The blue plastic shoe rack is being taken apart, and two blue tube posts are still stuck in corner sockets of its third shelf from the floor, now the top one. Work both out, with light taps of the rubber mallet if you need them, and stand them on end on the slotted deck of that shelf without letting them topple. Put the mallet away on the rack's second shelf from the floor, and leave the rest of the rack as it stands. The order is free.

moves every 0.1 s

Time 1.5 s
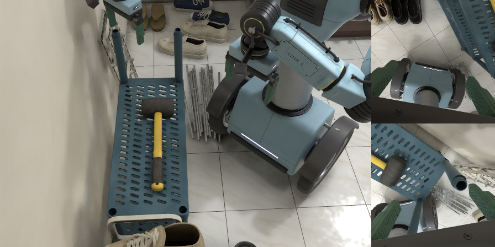C552 R458685479500600499426501567110e474657547 L541681418500600499426500567110e603658391

hold
R502496500498502498500 L504500498e505498497
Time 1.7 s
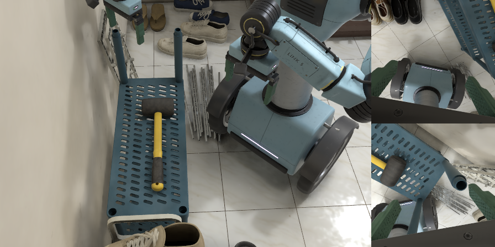C552 R458685479500600499426501568110e474657547 L541681418500600499426500567110e603658391

R506490499496504496500e500491507 L510500496e512492492
R514484499492509491500e500485514 L521500492e524483486
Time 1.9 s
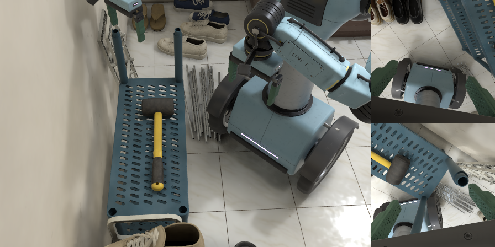C552 R460682478505600495429507570110e474655548 L544681417500600499426500567110e605656389

R521482498487514486492e502489522 L532500487e538478481
R526483497484517481500e504497526 L540499484e547475481
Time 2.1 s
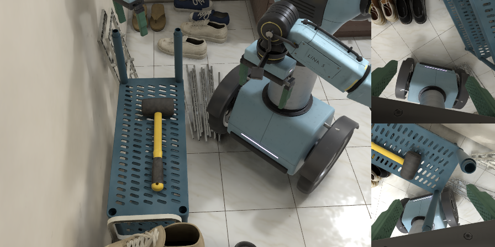C552 R465678478515597483440523577102e474653553 L551681414500600499426500567110e613651385

R527486495484519478491 L543499483e552474484
R526488494485520477500 L543500483e550480489
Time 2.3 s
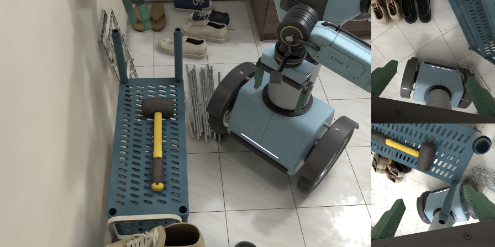C552 R471675477528591470457540581094e475653559 L561681410499600499426500567110e624646382

R525488493485520476492 L542500483e547491493
R523487491486520475500 L535500486
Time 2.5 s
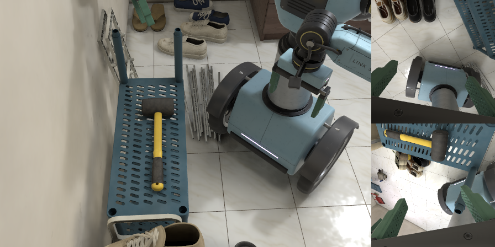C552 R476672475538581455478555581086e477654565 L570681407499600499426500567110e635644380

R520485489487520475493 L523499491
R517483489487520475500 L512500495
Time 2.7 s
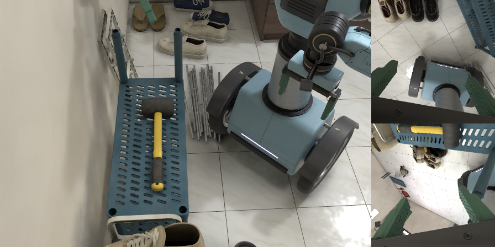C552 R480669473544569442501564577079e479654571 L574681405499600500426500567110e641644380

R515481488488520474492
R514478487489520474500 L501500500
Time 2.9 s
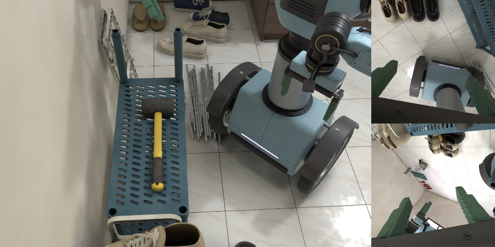C552 R483665470547555430525567570071e481654576 L575681405500600500426500567110e643644380

R512476486489519473492
R510474486489519473500
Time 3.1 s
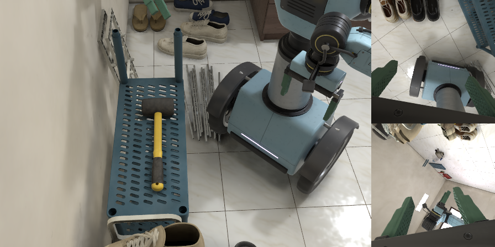C552 R486659467546539420548565559063e483653580 L575681405500600500426500567110e642644380

R509474485490518473492
R508476485490518473500
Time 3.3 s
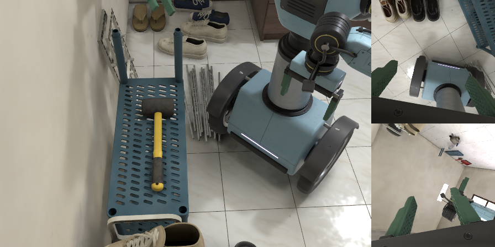C552 R488653464541525412567557547055e485652583 L575681405500600500426500567110e642644380

R506479483490518472492
R503482482490517473500
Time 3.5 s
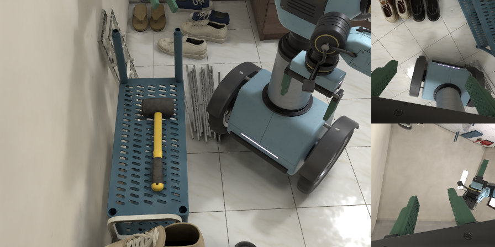C552 R489649461532511406583543534047e486651585 L575681405500600500426500567110e642644380

R501486481490517473500
R500491480490518472500
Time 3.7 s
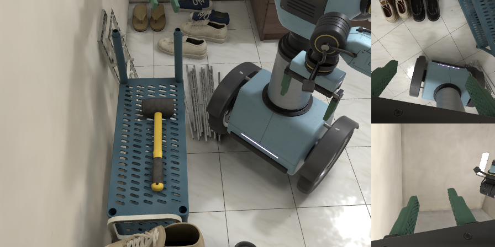C552 R489647457521498402594527520047e486652585 L575681405500600500426500567110e642644380

R498497480490518473500
R497504480490519474500
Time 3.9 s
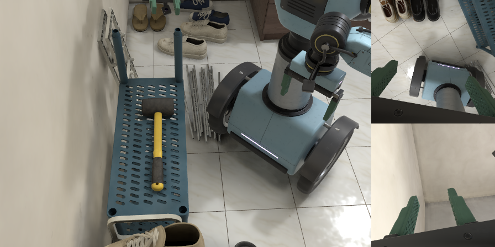C552 R489647452506489401600508506047e485658583 L575681405500600500426500567110e642644380

R496508481489519474500
R497511483489519473500
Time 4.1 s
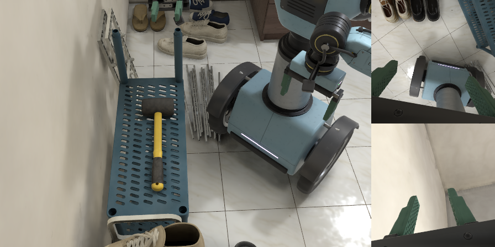C552 R488649448489481402599487492047e485670577 L574681405500600500426500567110e642644380

R497514486490519473500e512568460
R498517488491520473500e520569455
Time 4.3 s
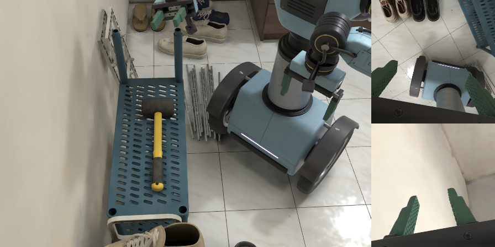C552 R488652445472479406592466480047e487684569 L575681405500600499426500567110e642644380

R499520490491520473500e527563452
R500523493492519473500e533555451
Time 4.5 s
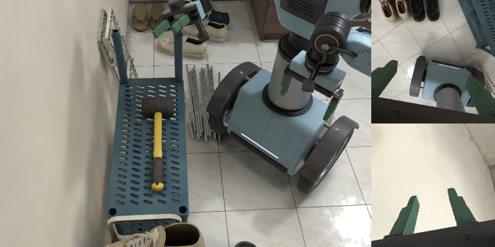C552 R488657444455481413579447470047e493698559 L574681405500600499426500567110e642644380

R501526495494518472500e538549452
R502528496495518472500e542541452
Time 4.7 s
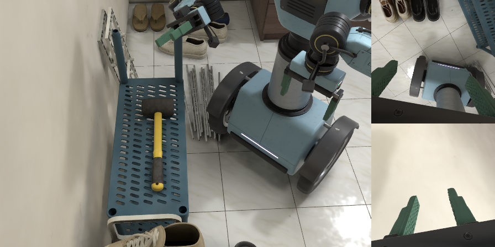C552 R488663443440489420562431463047e501708549 L574681405500600499426500567110e642644380

R503529497495517473500
R502525498496514478500
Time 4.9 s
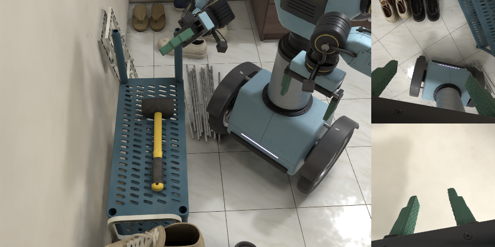C552 R489669442430499428542419459047e510716539 L575681405500600499426500567110e642644380

R502518498498509485500
R501510499499505493500
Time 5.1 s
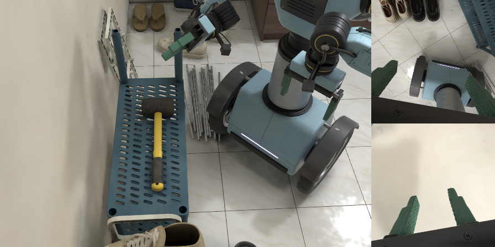C552 R489672442426505432533415458047e516719534 L575681405500600499426500567110e642644380

hold
hold
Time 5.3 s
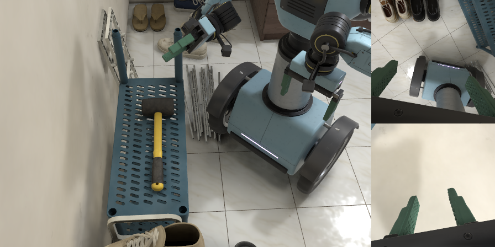C552 R489673442426505433532415458047e517719534 L575681405500600499426500567110e642644380

R500499500500500500500
hold
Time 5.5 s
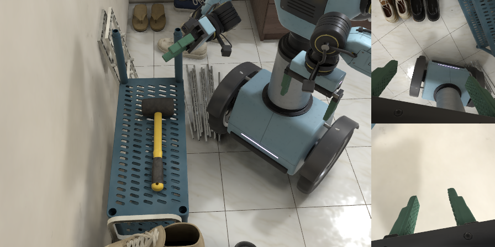C552 R489672442426505433531415458047e517719533 L575681405500600500426500567110e642644380

R500501499500500499500
R501505499500502496500
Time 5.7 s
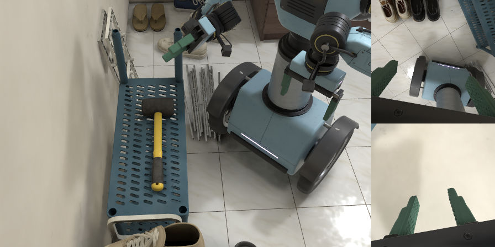C552 R489673442426507434530414458047e517719533 L575681405500600500426500567110e642644380

R501511499499505492500
R502521498498510485500
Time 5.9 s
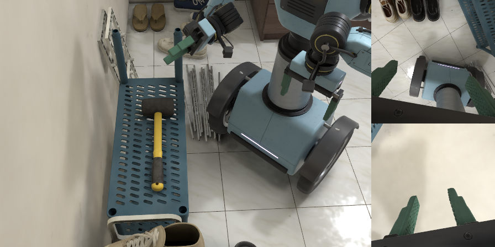C552 R489676441423512437522412457047e520720531 L575681405500600499426500567110e642644380

R502531496497514479500
R502538495496517477500
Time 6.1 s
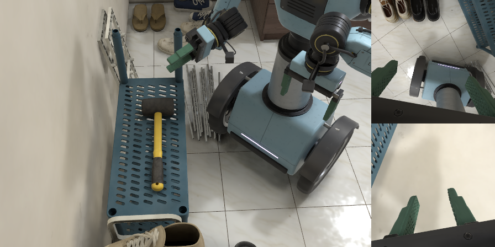C552 R490683440419524446501409458047e527722525 L575681405500600500426500567110e642644380

R500543494496519476500
R499546494495521476500
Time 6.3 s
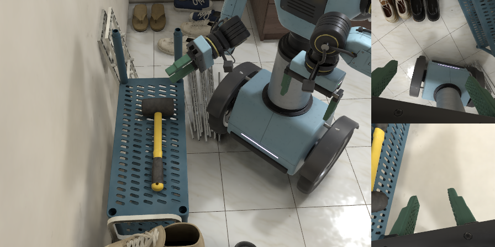C552 R490693439418537457479410463047e535723520 L574681405500600499426500567110e642644380

R497549495495522476500
R495551498495520476500
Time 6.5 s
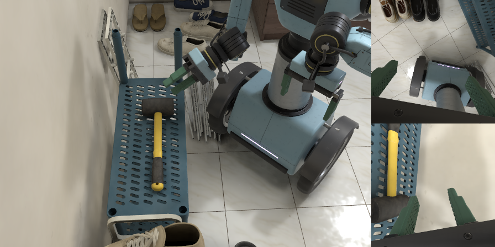C552 R489704438420551469457414471047e542723514 L575681405500600499426500567110e642644380

R494551500495519476500
R495548503495517477500
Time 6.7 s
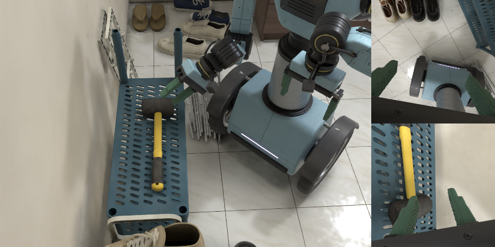C552 R488715438426564477439423481047e547722511 L575681405500600499426500567110e642644380

R497542504495514479500
R499529504496509484500e500499497
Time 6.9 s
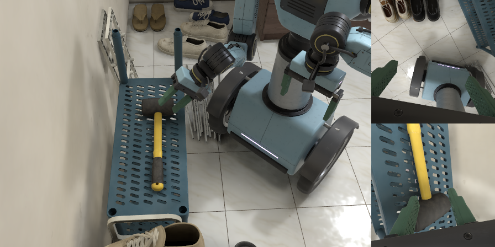C552 R487723439434573482427432490047e550721508 L575681405500600499426500567110e642644380

R500517503497505489500e490500502
R499506502498502495500e492501503
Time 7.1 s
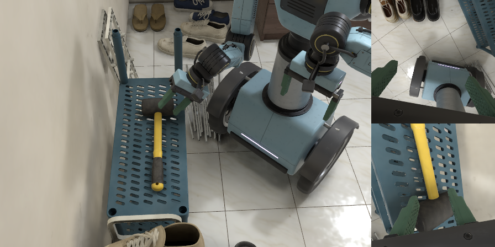C552 R487726440439577482423437494047e548721509 L574681405500600499426500567110e642644380

hold
hold
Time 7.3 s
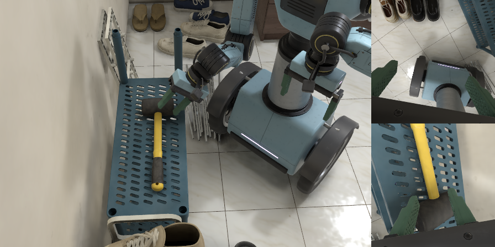C552 R487726440439577482422437494047e547721509 L575681405500600500426500567110e642644380

R499501499500500500495
R496506498
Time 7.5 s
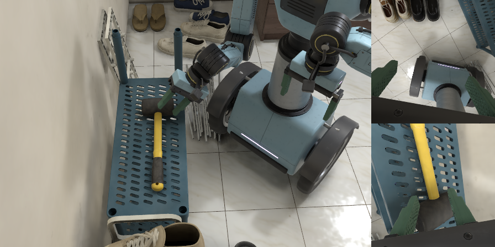C552 R487726439439577482422437494042e547721509 L575681405500600500426500567110e642644380

R492511497500500500490
R488516497
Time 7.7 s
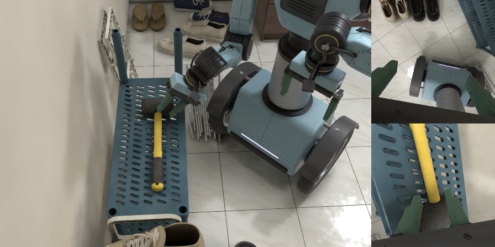C552 R485729439439577482422437494036e547721509 L575681405500600500426500567110e642644380

R486519496500501500500
R487518497
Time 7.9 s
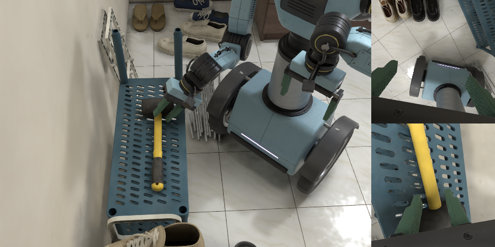C552 R482734438439577483422437495036e545721509 L575681405500600499426500567110e642644380

R490514497
R492510498
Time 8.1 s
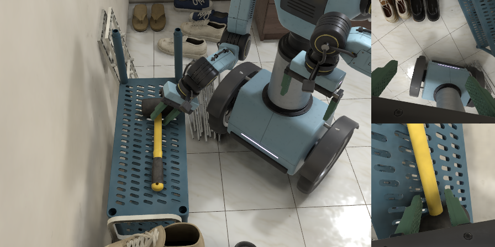C552 R480736437439577483422437495036e544721509 L575681405500600499426500567110e642644380

R493508498500500500497
R496505499
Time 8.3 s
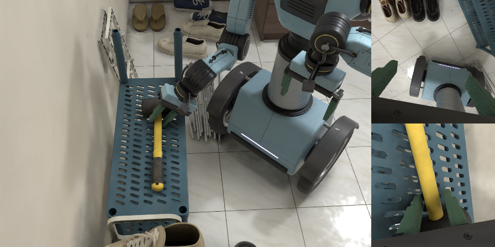C552 R478738437439577483422437495033e544721509 L575681405500600499426500567110e642644380

hold
hold
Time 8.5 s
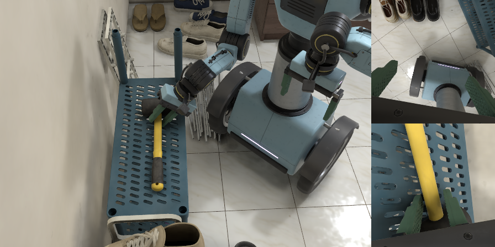C552 R478738437439577483422437495033e543721509 L575681405500600499426500567110e642644380

R500501500500500500467
hold
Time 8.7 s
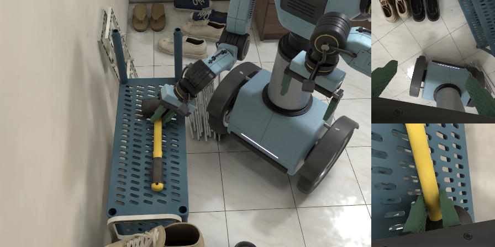C552 R478738437439577483422437495021e543721509 L575681405500600500426500567110e642644380

hold
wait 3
R500495500
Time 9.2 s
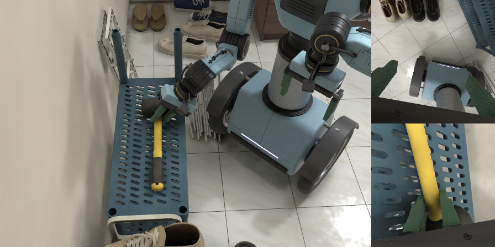C552 R478738437439577483422438495021e543721509 L575681405500600500426500567110e642644380

R500489500
R500485500
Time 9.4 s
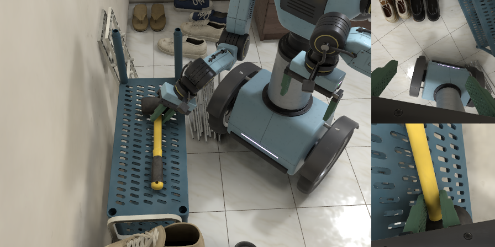C552 R478736437439577483422438495021e543721509 L574681405500600500426500567110e642644380

R500486500
R501490500
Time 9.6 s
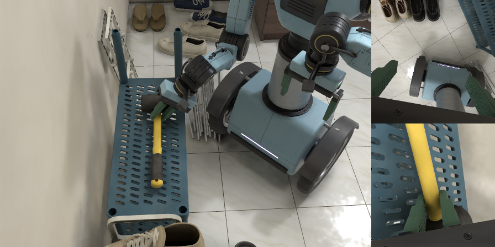C552 R478733437439577483422438495021e543721508 L574681405500600500426500567110e642644380

R501495500
hold
hold
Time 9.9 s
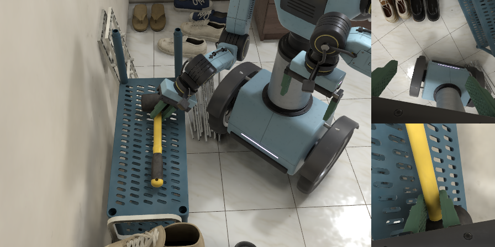C552 R479733437439577483422438495021e543720508 L574681405500600500426500567110e642644380

R508498500
R518498500
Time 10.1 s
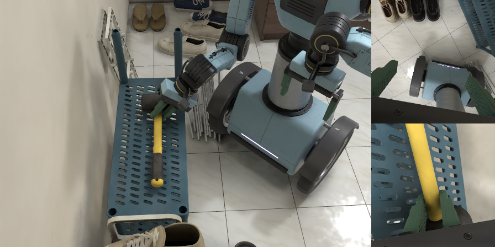C552 R480733437439577483422438495021e544721508 L574681405500600500426500567110e642644380

R532499501500499501500
R543500501
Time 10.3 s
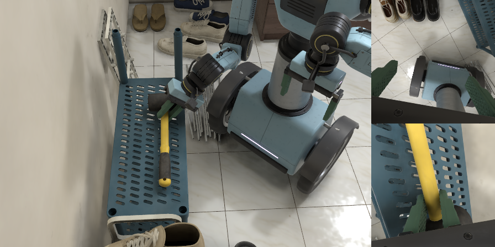C552 R486733437439577482422437494021e548722509 L574681405500600500426500567110e642644380

R549499501
R551499501e517504510
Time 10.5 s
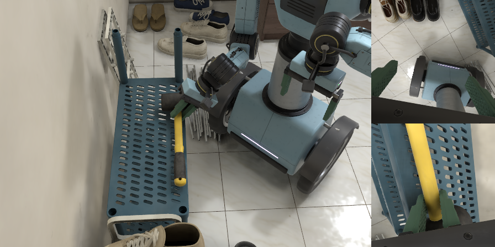C552 R497733438438577482423437494021e554723511 L574681405500600500426500567110e642644380

R552502502e514504512
R549509502
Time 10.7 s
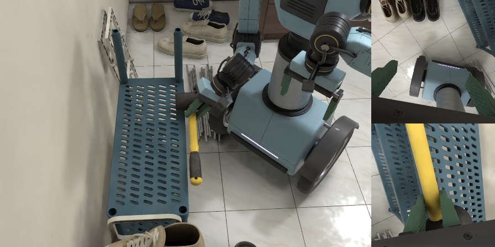C552 R508733438438577482423437495021e557724514 L574681405500600500426500567110e642644380

R539523501500499499500
R525538501
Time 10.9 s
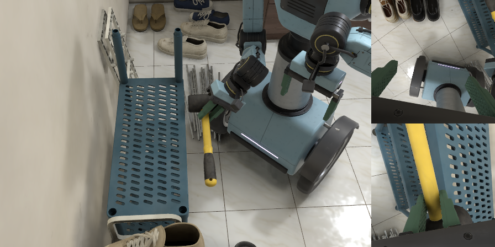C552 R516737438439577482423437494021e561724517 L575681405500600500426500567110e642644380

R511547502
R502550501
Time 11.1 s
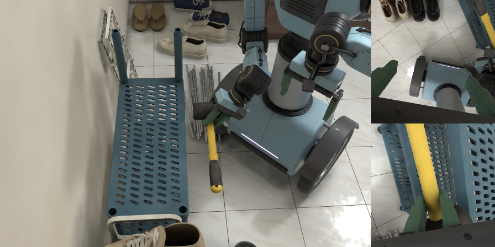C552 R519748439439577482422437494021e563725521 L575681405500600500426500567110e642644380

R498550501
R496551502
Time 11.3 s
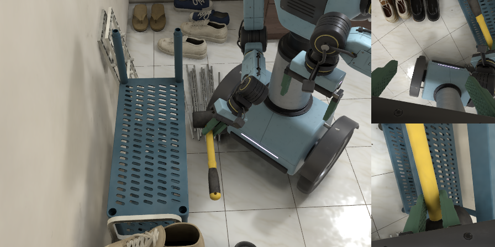C552 R519759439439577482422437494021e562726523 L574681405500600500426500567110e642644380

R491548501
R483546501
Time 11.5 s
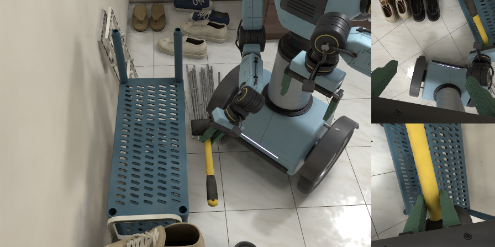C552 R517770439439577482422437494021e561726523 L575681405500600499426500567110e642644380

R474542501
R466537501
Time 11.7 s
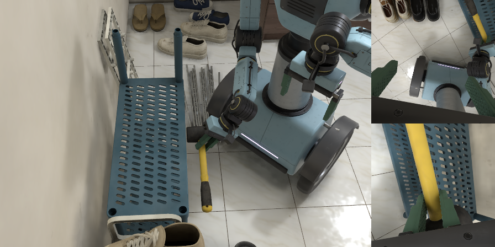C552 R512780439439577482422437494021e557726522 L575681405500600499426500567110e642644380

R461532500
R459527500
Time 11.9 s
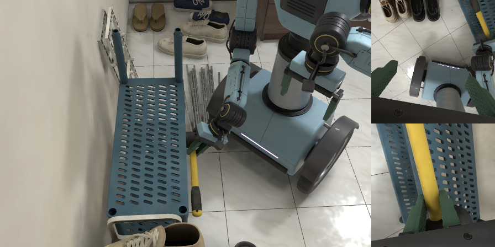C552 R504788439439577482422437494021e552725520 L574681405500600499426500567110e642644380

R459520500
R461513500
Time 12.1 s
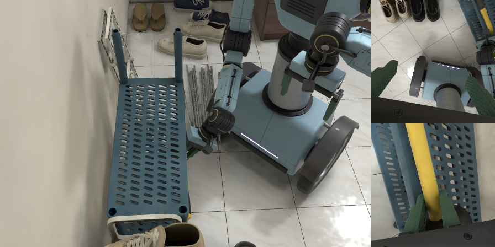C552 R495793439439577482422437494021e546724517 L574681405500600499426500567110e642644380

R467509499
R473507500
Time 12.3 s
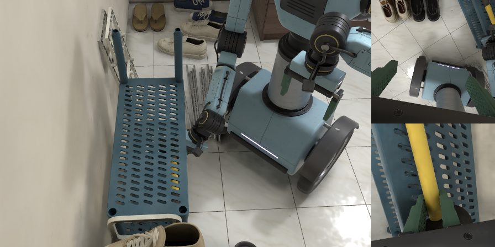C552 R488795438439577482422437494021e541723514 L574681405500600499426500567110e642644380

R485506500
R495506500
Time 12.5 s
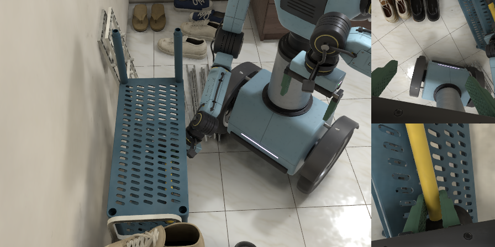C552 R484797438439577482422437494021e539721512 L574681405500600499426500567110e642644380

R500504500
hold
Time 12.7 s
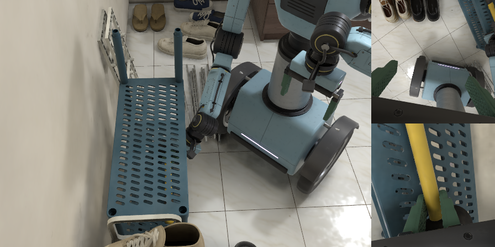C552 R484798438439577482423437494021e539721512 L575681405500600499426500567110e642644380

hold
R500502500500500500515
R500502500500500500513
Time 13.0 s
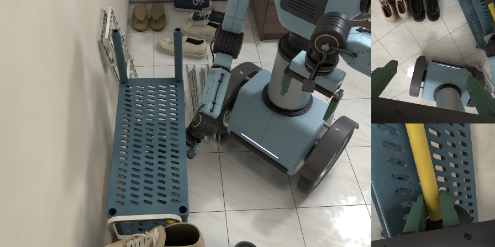C552 R484798438439577482423437494022e539721512 L575681405500600499426500567110e642644380

hold
hold
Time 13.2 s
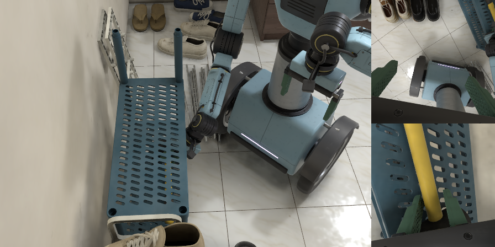C552 R484797438438577482423437494033e538721511 L575681405500600499426500567110e642644380

R503502501
R507497502
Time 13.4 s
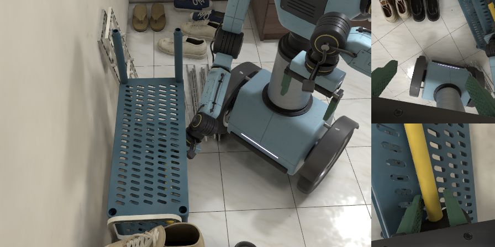C552 R484797438439577482423437494034e539721512 L574681405500600500426500567110e642644380

R513490503500500499506
R523482504
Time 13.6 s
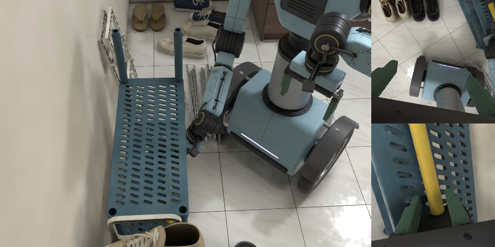C552 R487794439439577482422437494039e541722514 L575681405500600500426500567110e642644380

R534478503500500500511
R544478502
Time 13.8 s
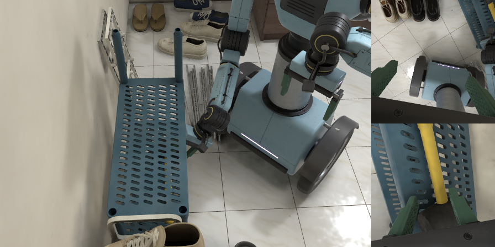C552 R496789440439577482422437494050e545725519 L575681405500600500426500567110e642644380

R548478502500500500509
R549477506499500499500
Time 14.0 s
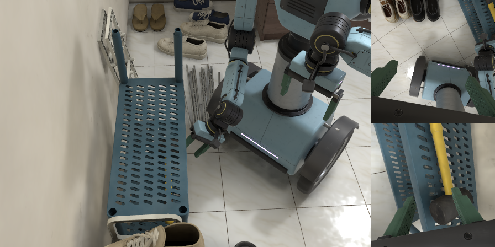C552 R506784441439577481422438494059e552726522 L575681405500600500426500567110e642644380

R544477513498499498500
R531478527495499495500
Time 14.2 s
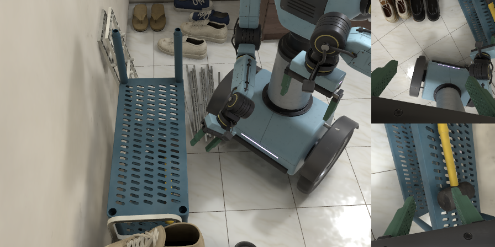C552 R515779444442578479421439495059e558727527 L575681405500600500426500567110e642644380

R517478540492498491500e510505556
R508479546490497490500e502501564
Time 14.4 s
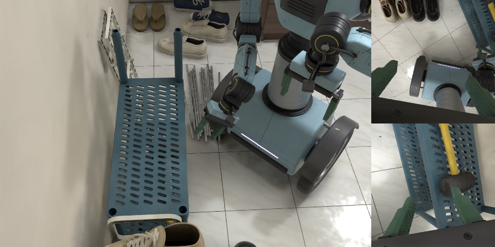C552 R518774454448581472416445497059e561728539 L575681405500600500426500567110e642644380

R504480547489497490500
R503480548489497489500
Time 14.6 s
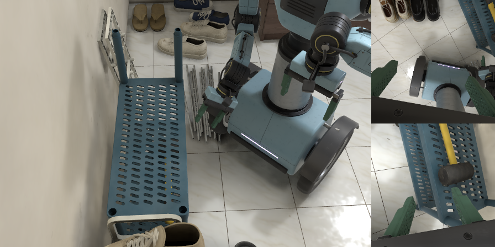C552 R518770464455582465412452500059e561727553 L575681405500600500426500567110e642644380

R502479548489496489503
R502479548489496489500
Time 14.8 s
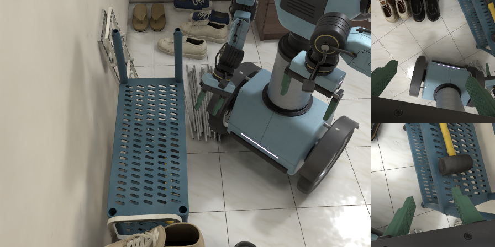C552 R519766474463582457409459501062e559724567 L575681405500600500426500567110e642644380

R503479548489497489500
R503478548489497489500
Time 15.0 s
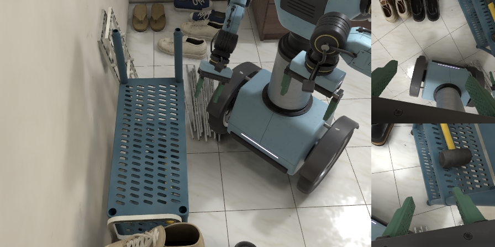C552 R519761485471581449406467502062e556718582 L575681405500600500426500567110e642644380

R501477547489496489500
R494473542488496488500
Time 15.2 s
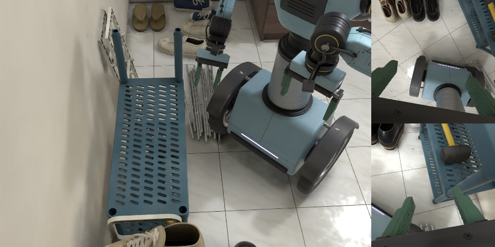C552 R519756495479579442403476501062e551707596 L575681405500600500426500567110e642644380

R485468533488496488500
R474465516488496488500
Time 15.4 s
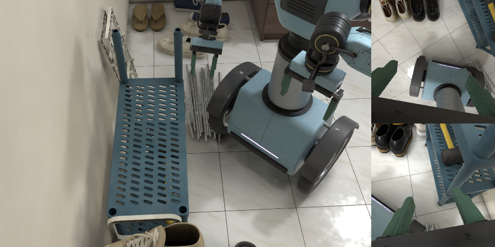C552 R515748501488575435401485500062e541693607 L575681405500600500426500567110e642644380

R465465500489497489500
R461467490491498491500
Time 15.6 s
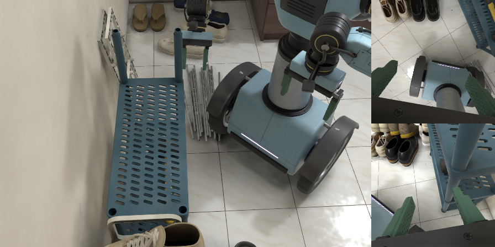C552 R507741500495570429400493499062e526681610 L574681405500600500426500567110e642644380

R462470486492498492500e443458488
R470477487494498494500e462471489
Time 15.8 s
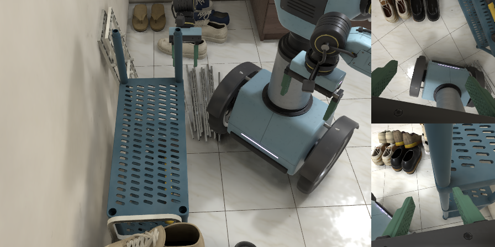C552 R499734497500566425400498497062e514672607 L574681405500600499426500567110e642644380

R480485491496499497500e481486493
R491493496498500499500e494497496
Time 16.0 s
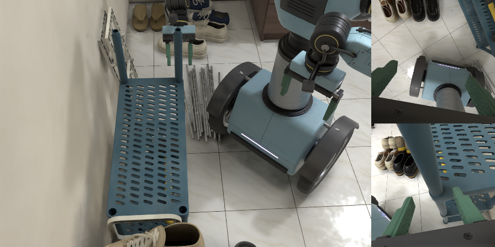C552 R496732496502564424400500497062e509668605 L575681405500600499426500567110e642644380

hold
R500500500
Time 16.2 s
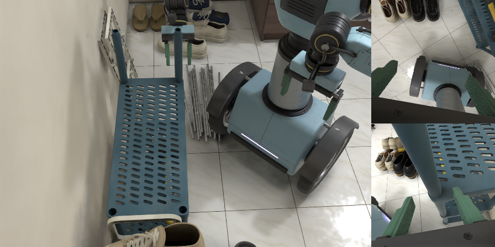C552 R495732495502564424400500497062e509668605 L574681405500600499426500567110e642644380

hold
R500501499500500500495
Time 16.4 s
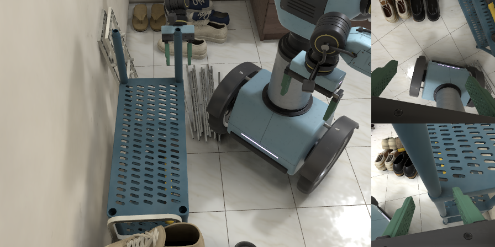C552 R495732495502564424400500497062e509668605 L574681405500600500426500567110e642644380

R500505495
R499509490500500500487
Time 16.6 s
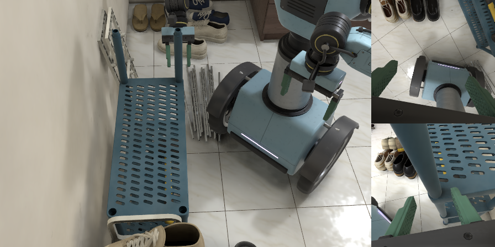C552 R495733494502564424400500497050e508669604 L575681405500600500426500567110e642644380

R498513485
R498515482500500500494
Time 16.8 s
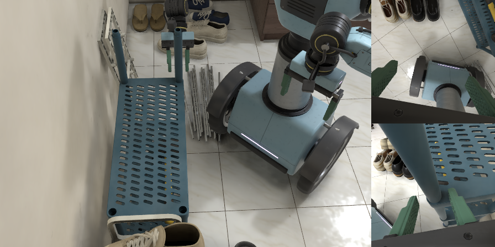C552 R495736490502564423400500497042e506672602 L575681405500600499426500567110e642644380

R499515483
R501513486500500500495
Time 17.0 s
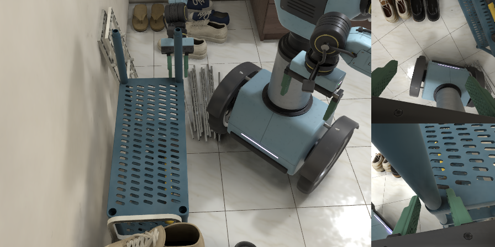C552 R495739486502564423400500497037e506678599 L575681405500600499426500567110e642644380

R501512488
R500509490
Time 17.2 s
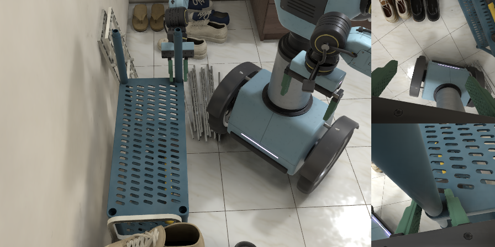C552 R495741483502564423400499497037e507683597 L575681405500600499426500567110e642644380

R500507495
R501507500501500499463
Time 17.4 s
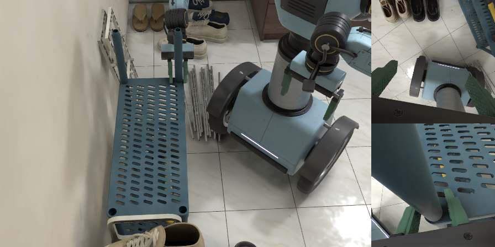C552 R495741482502563422400499497031e507685596 L575681405500600499426500567110e642644380

hold
hold
hold
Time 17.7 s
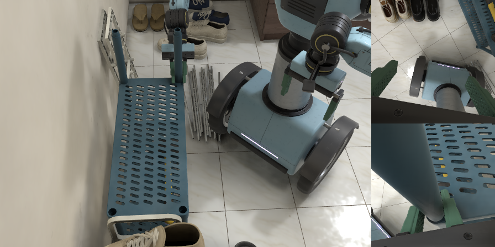C552 R495741482502563422400499497026e507685596 L575681405500600500426500567110e642644380

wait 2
R500504502503501499500
R500500501505501499500
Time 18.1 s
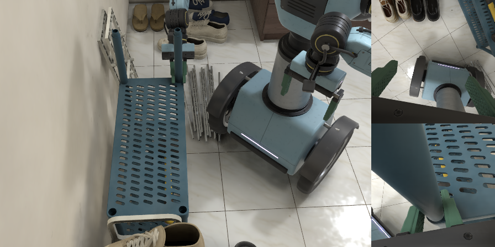C552 R496741482502563423400499497026e507685596 L575681405500600500426500567110e642644380

R500499501505500499500
R500499501504500500500
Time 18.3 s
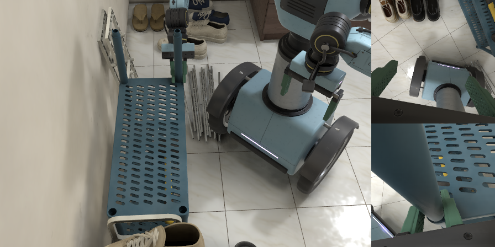C552 R496741482502566425400500497026e507686595 L575681405500600500426500567110e642644380

R500498501
R500497500500500500500
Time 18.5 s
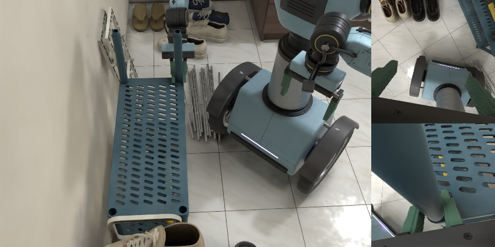C552 R496740482502567426400500497026e507686595 L575681405500600500426500567110e642644380

R500496500498500500500
R500495500498500500500
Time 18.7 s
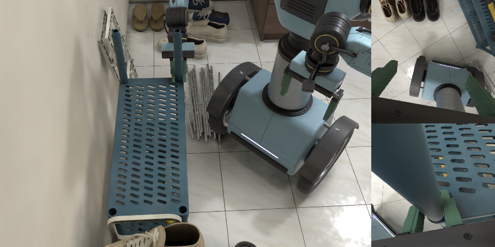C552 R496740483502567425400500497026e507685595 L574681405500600500426500567110e642644380

hold
hold
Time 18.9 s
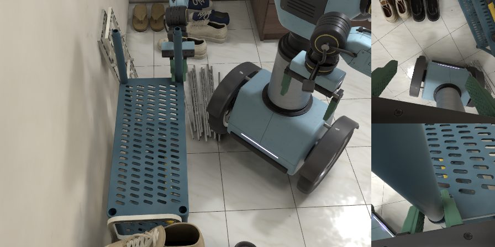C552 R496739482502566425400500497026e507685596 L575681405500600500426500567110e642644380

hold
R500496500499500500500
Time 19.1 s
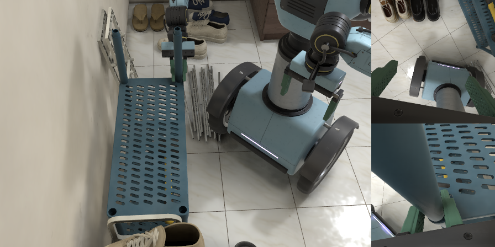C552 R496739483502566425400500497026e507685596 L575681405500600500426500567110e642644380

R500492500
R500491500499500500500
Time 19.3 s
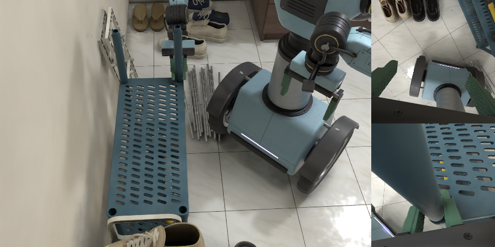C552 R496737483502565424400500497026e506684596 L575681405500600500426500567110e642644380

R500491500
R500494500499500500500
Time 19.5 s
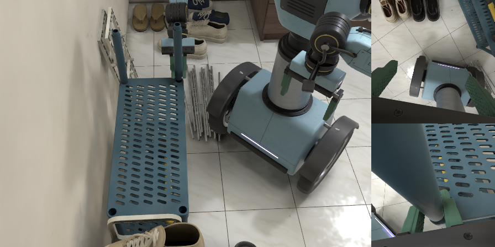C552 R496735483502565424400500497026e506682596 L575681405500600500426500567110e642644380

hold
hold
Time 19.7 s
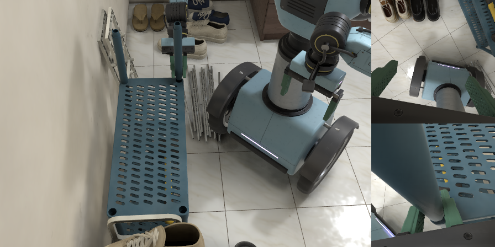C552 R496735483502564424400500497026e506682597 L575681405500600500426500567110e642644380

R498500492
R495500483
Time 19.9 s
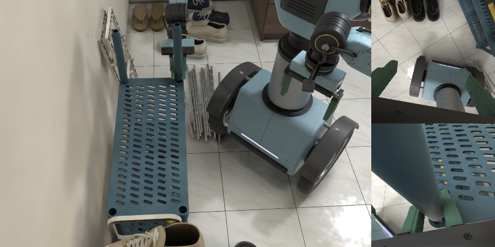C552 R495735480502564424400500497026e506683596 L575681405500600499426500567110e642644380

R492500474499500500500
R490500468
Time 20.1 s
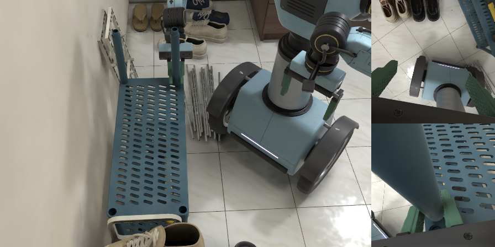C552 R493735474502564423400500497026e505689591 L575681405500600499426500567110e642644380

R490500465
R490500465
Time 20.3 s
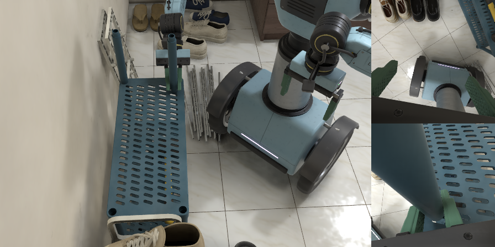C552 R491735466503564423400500497026e504695584 L575681405500600499426500567110e642644380

R490499464
R490500465499500501500
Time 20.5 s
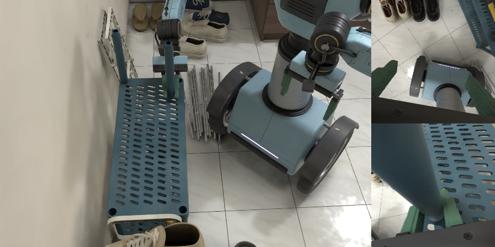C552 R489735458503564423400500496026e503700576 L575681405500600499426500567110e642644380

R492502470
R494504479
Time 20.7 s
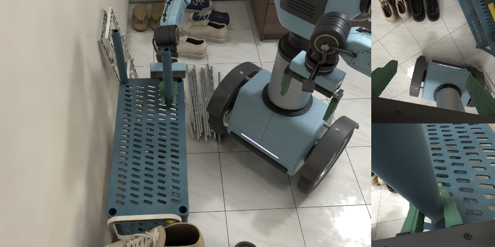C552 R488735452502563422400499496026e502703569 L574681405500600499426500567110e642644380

R496506489
R499507497
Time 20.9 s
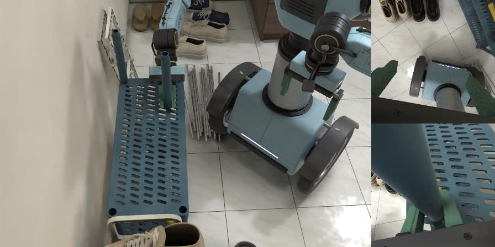C552 R487737450502563422400499496026e502705566 L574681405500600499426500567110e642644380

R500504500
hold
hold
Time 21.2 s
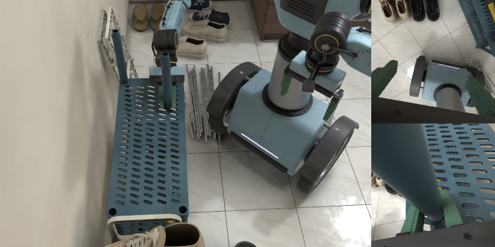C552 R487737450502563422400499496026e503705566 L575681405500600499426500567110e642644380

R500503501500501500524
hold
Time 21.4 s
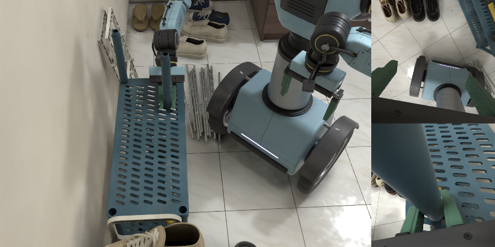C552 R487737450501563422400499497034e503705566 L575681405500600500426500567110e642644380

hold
hold
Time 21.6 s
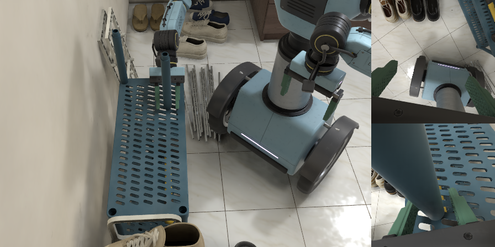C552 R487738450501563422400499497050e503705566 L575681405500600500426500567110e642644380

R500499501
R500494507
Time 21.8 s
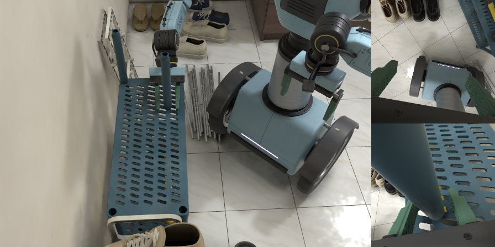C552 R487737451501563422400499497050e503705566 L574681405500600500426500567110e642644380

R500488515
R500481524
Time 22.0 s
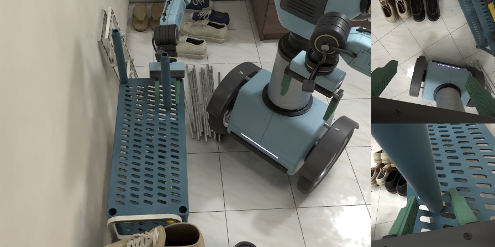C552 R487734455501563422400499498050e502703570 L575681405500600500426500567110e642644380

R499478531500503499503e500480531
R498485535500512499500e512488534
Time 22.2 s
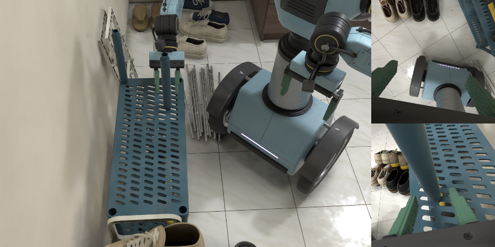C552 R486729462498563422400499502050e502699576 L574681405500600500426500567110e642644380

R494495535500522500506e525501531
R484501534500527500500e533511523
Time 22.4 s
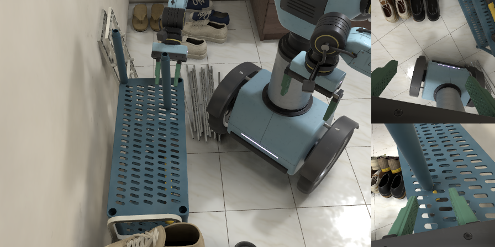C552 R485729470484563424402499520051e507698584 L575681405500600500426500567110e642644380

R473503533500529499509
R461504532500529499500
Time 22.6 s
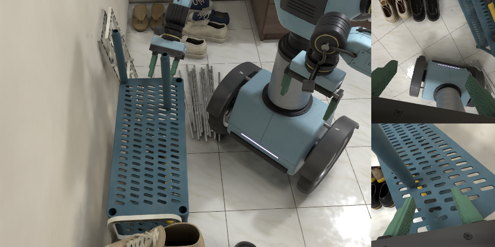C552 R478730477469563429408501540059e514701587 L575681405500600500426500567110e642644380

R453505532501527500500
R451505530501525500500
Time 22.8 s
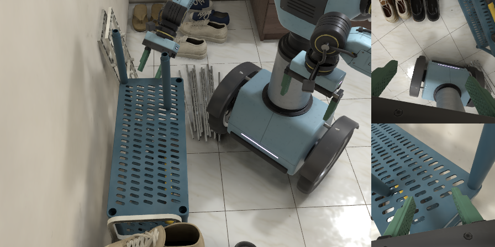C552 R467730484456564437418500557059e519704588 L574681405500600500426500567110e642644380

R454504527501524500503
R465503521501518500500
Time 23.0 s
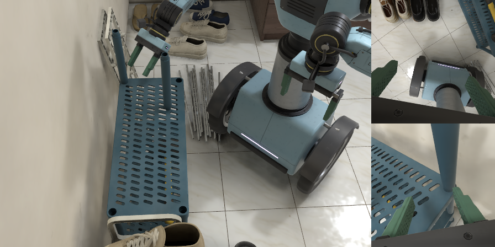C552 R458731489447564445428500570062e521707586 L575681405500600500426500567110e642644380

R477502513500512500500
R489502506
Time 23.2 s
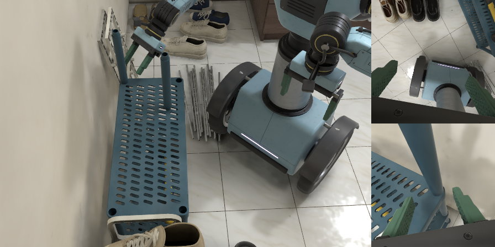C552 R454732491443564448433501574062e521708584 L575681405500600500426500567110e642644380

hold
hold
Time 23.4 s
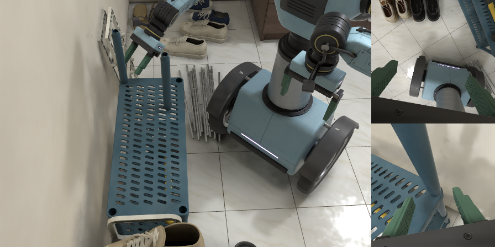C552 R454732491443564449433500574062e522708584 L575681405500600500426500567110e642644380

R500501499500500500494
R497504497
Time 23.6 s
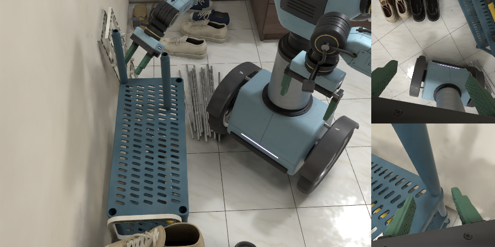C552 R454732491443564449433500574056e522708584 L575681405500600500426500567110e642644380

R492509494500500500489
R489513491
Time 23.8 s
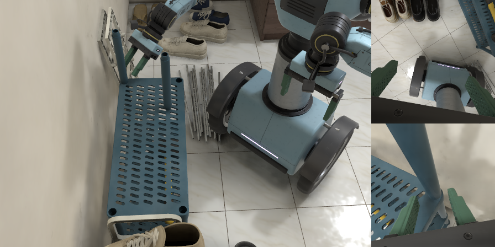C552 R452734490443564449433500574047e521709582 L575681405500600499426500567110e642644380

R488515490500500500494
R488514491
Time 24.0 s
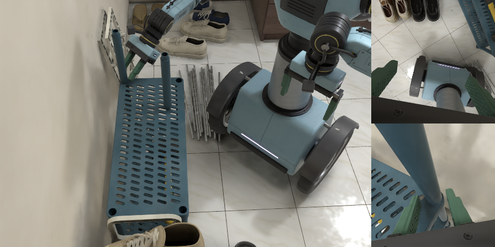C552 R449738487443564449433500574041e520710579 L575681405500600499426500567110e642644380

R489512491500500500496
R491510492
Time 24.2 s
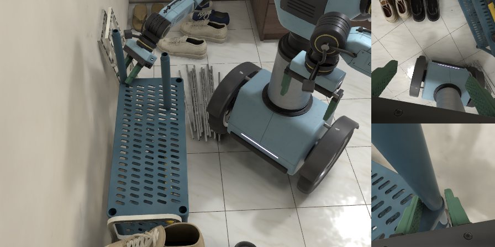C552 R447740485443564449433500574037e519711577 L575681405500600499426500567110e642644380

R493509494
R496505496
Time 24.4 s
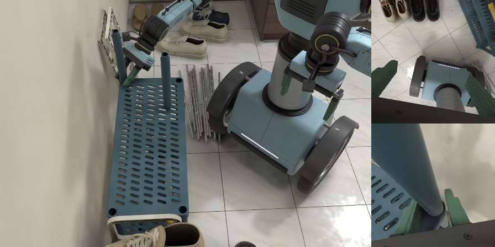C552 R445741484443564448433501574037e518712575 L575681405500600499426500567110e642644380

R499505499501500500500
hold
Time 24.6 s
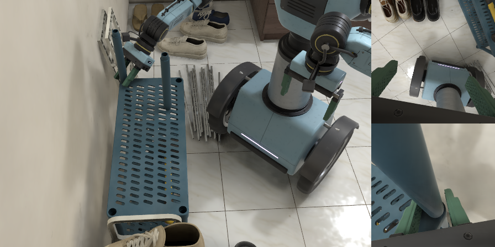C552 R445741484443563448433500574037e518712574 L575681405500600499426500567110e642644380

R501505501501500499463
hold
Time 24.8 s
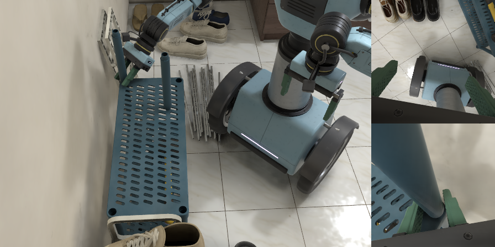C552 R445741484443563448433501574026e518712574 L575681405500600500426500567110e642644380

hold
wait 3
R501502501502500499500
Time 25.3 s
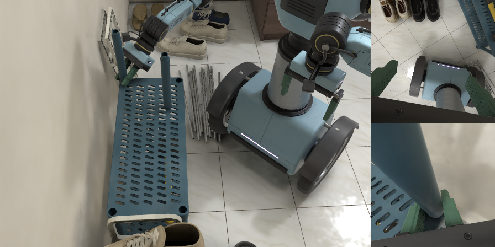C552 R445741484443563448433501574026e518712574 L575681405500600500426500567110e642644380

R501500501503500498500
R500499501504500497500
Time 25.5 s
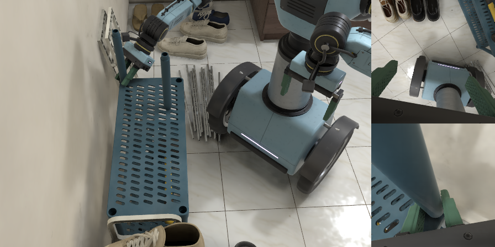C552 R445741484443564449433501575026e517712574 L575681405500600500426500567110e642644380

R500498501504500497500
R500498500501500499500
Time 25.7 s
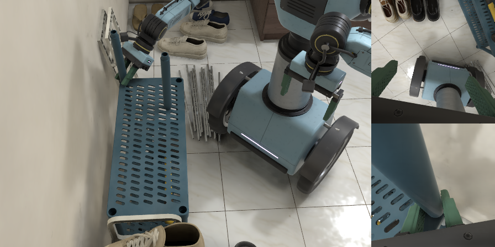C552 R445741484445567451433500574026e516711574 L575681405500600500426500567110e642644380

R500497500
R500495500499500501500
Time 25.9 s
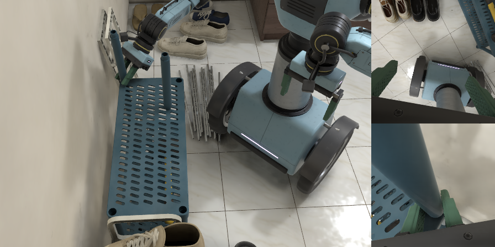C552 R445740484445567451433500574026e516711574 L575681405500600500426500567110e642644380

R500495500498500502500
hold
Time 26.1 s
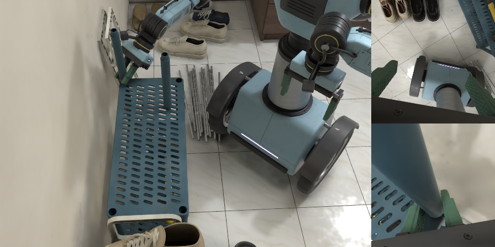C552 R445739484444566450433500574026e516711574 L575681405500600500426500567110e642644380

hold
hold
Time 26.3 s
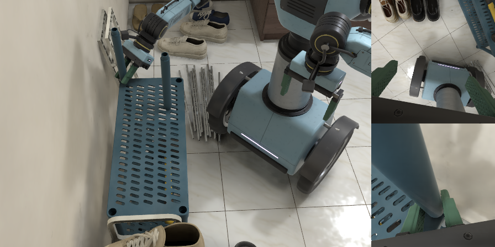C552 R445739484444565449433500574026e516711574 L574681405500600500426500567110e642644380

R500496500
R500492500
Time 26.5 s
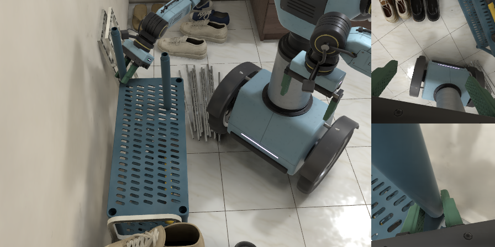C552 R445738484444565449433500574026e516711574 L574681405500600500426500567110e642644380

R500490500499500501500
R500491500
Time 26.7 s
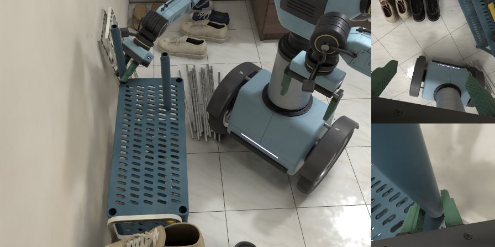C552 R445736484443565449433500574026e516711575 L575681405500600500426500567110e642644380

R500494500
hold
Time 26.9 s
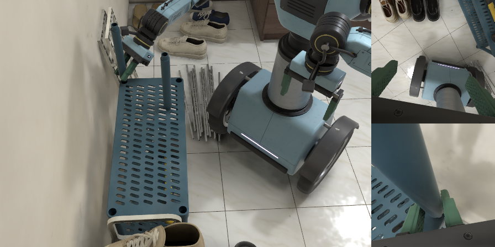C552 R445735484443564449433500574026e515710575 L575681405500600500426500567110e642644380

hold
hold
R504500495
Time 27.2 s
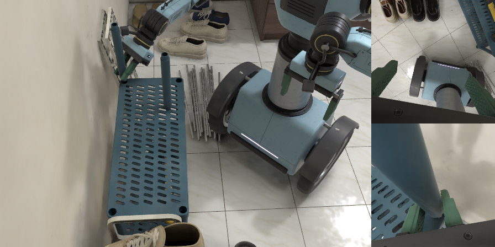C552 R445735484443564449433500574026e515710575 L575681405500600500426500567110e642644380

R510500489
R516500482499500501500
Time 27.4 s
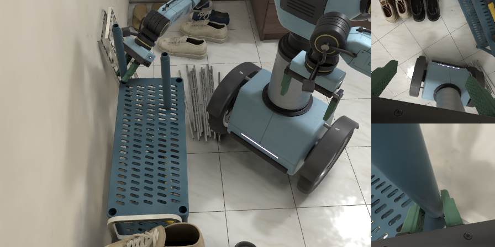C552 R447735482443564449433500574026e516712573 L575681405500600500426500567110e642644380

R520501479
R518503481
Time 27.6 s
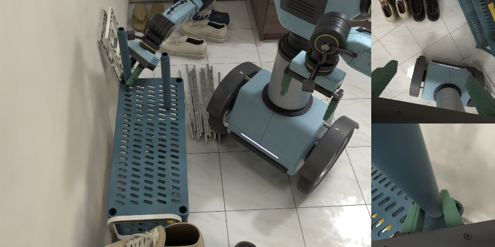C552 R451735477443563448433500574026e518714570 L575681405500600500426500567110e642644380

R513505487
R506507493
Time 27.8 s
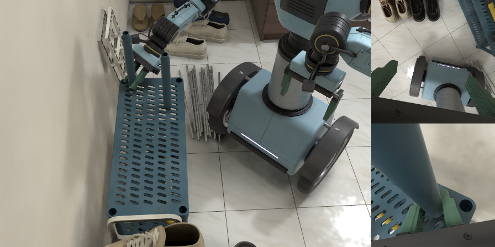C552 R455736474443563448433500574026e520716568 L574681405500600500426500567110e642644380

R502507498
hold
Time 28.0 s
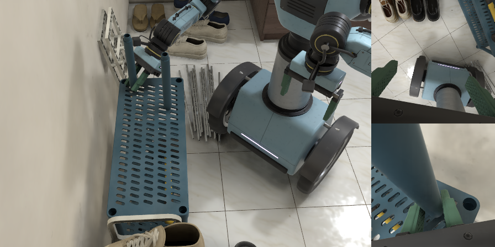C552 R455737473442563448433500574026e520717567 L575681405500600500426500567110e642644380

hold
hold
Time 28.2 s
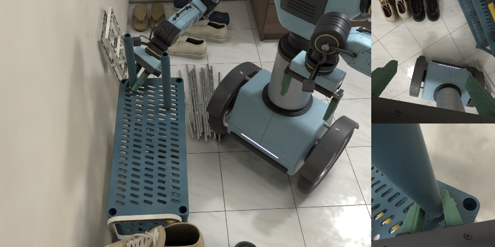C552 R455737473442563448433500574026e521717567 L575681405500600499426500567110e642644380

R500502500500500500524
hold
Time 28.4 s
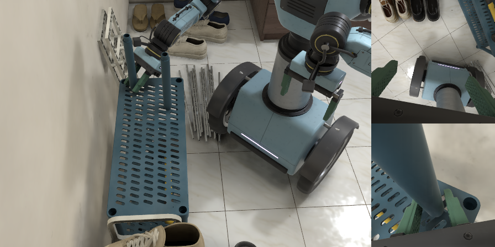C552 R455737473442563448433500574042e521717567 L575681405500600500426500567110e642644380

hold
hold
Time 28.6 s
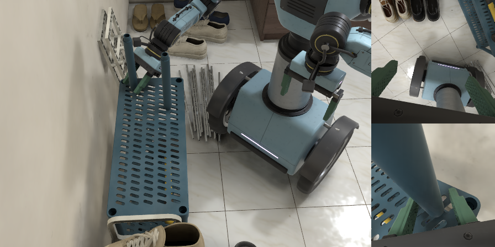C552 R455737473442563448433500574050e521717567 L575681405500600500426500567110e642644380

R502498502
R506494505
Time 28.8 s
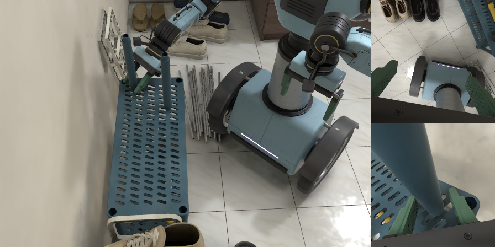C552 R456737474442563448433500574050e521717568 L574681405500600500426500567110e642644380

R511488510
R517481515
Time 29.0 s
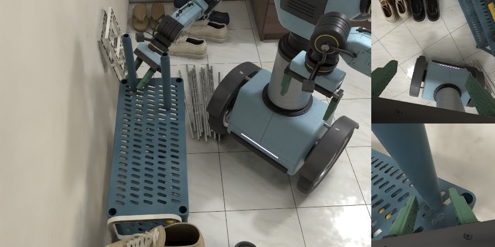C552 R458734477442563448433500574050e522716570 L574681405500600500426500567110e642644380

R522477519500500500503
R524474521
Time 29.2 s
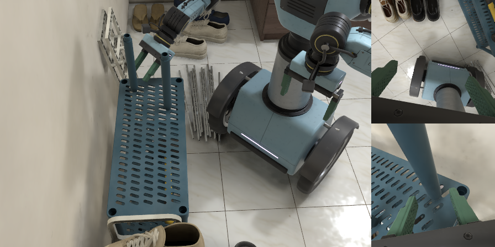C552 R463728481442563448433500574053e524715574 L575681405500600500426500567110e642644380

R525473521500500499506
R525473521
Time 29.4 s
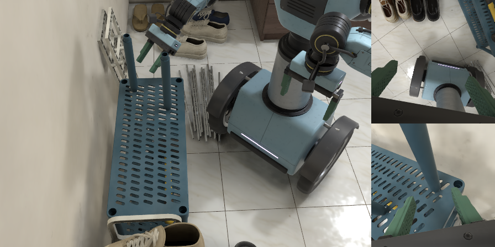C552 R469722486443563448433501574057e525713579 L575681405500600500426500567110e642644380

R521477518
R515484513
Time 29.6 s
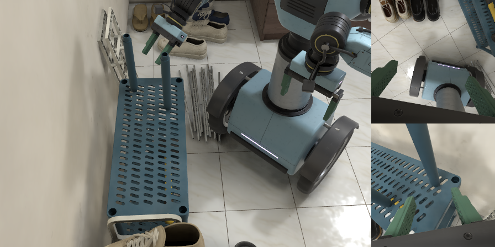C552 R473718490443563448433501574057e527711583 L575681405500600500426500567110e642644380

R508491507
hold
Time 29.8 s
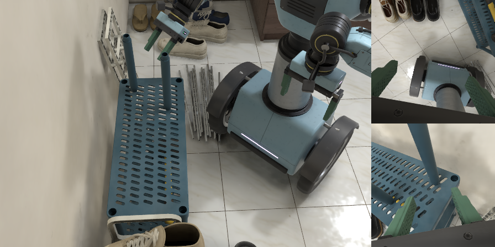C552 R474716491443563448433501574057e528711585 L575681405500600500426500567110e642644380

R500500500500500500503
hold
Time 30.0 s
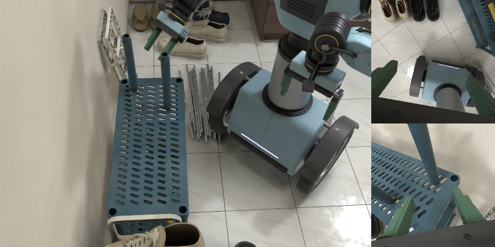C552 R474716491443563448433501574060e528711585 L575681405500600500426500567110e642644380

R500500500
hold
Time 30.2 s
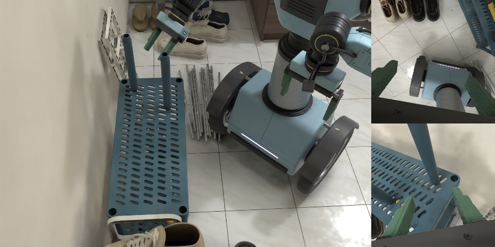C552 R474716491443563448433501574060e528711585 L575681405500600500426500567110e642644380

hold
hold
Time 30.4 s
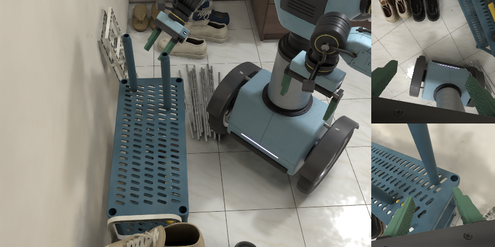C552 R474716491443563448433501574060e528711585 L575681405500600500426500567110e642644380

hold
hold
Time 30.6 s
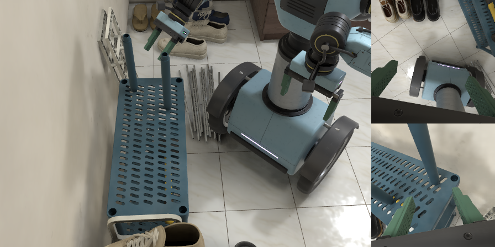C552 R474716491443563448433501574060e528711585 L575681405500600500426500567110e642644380

done
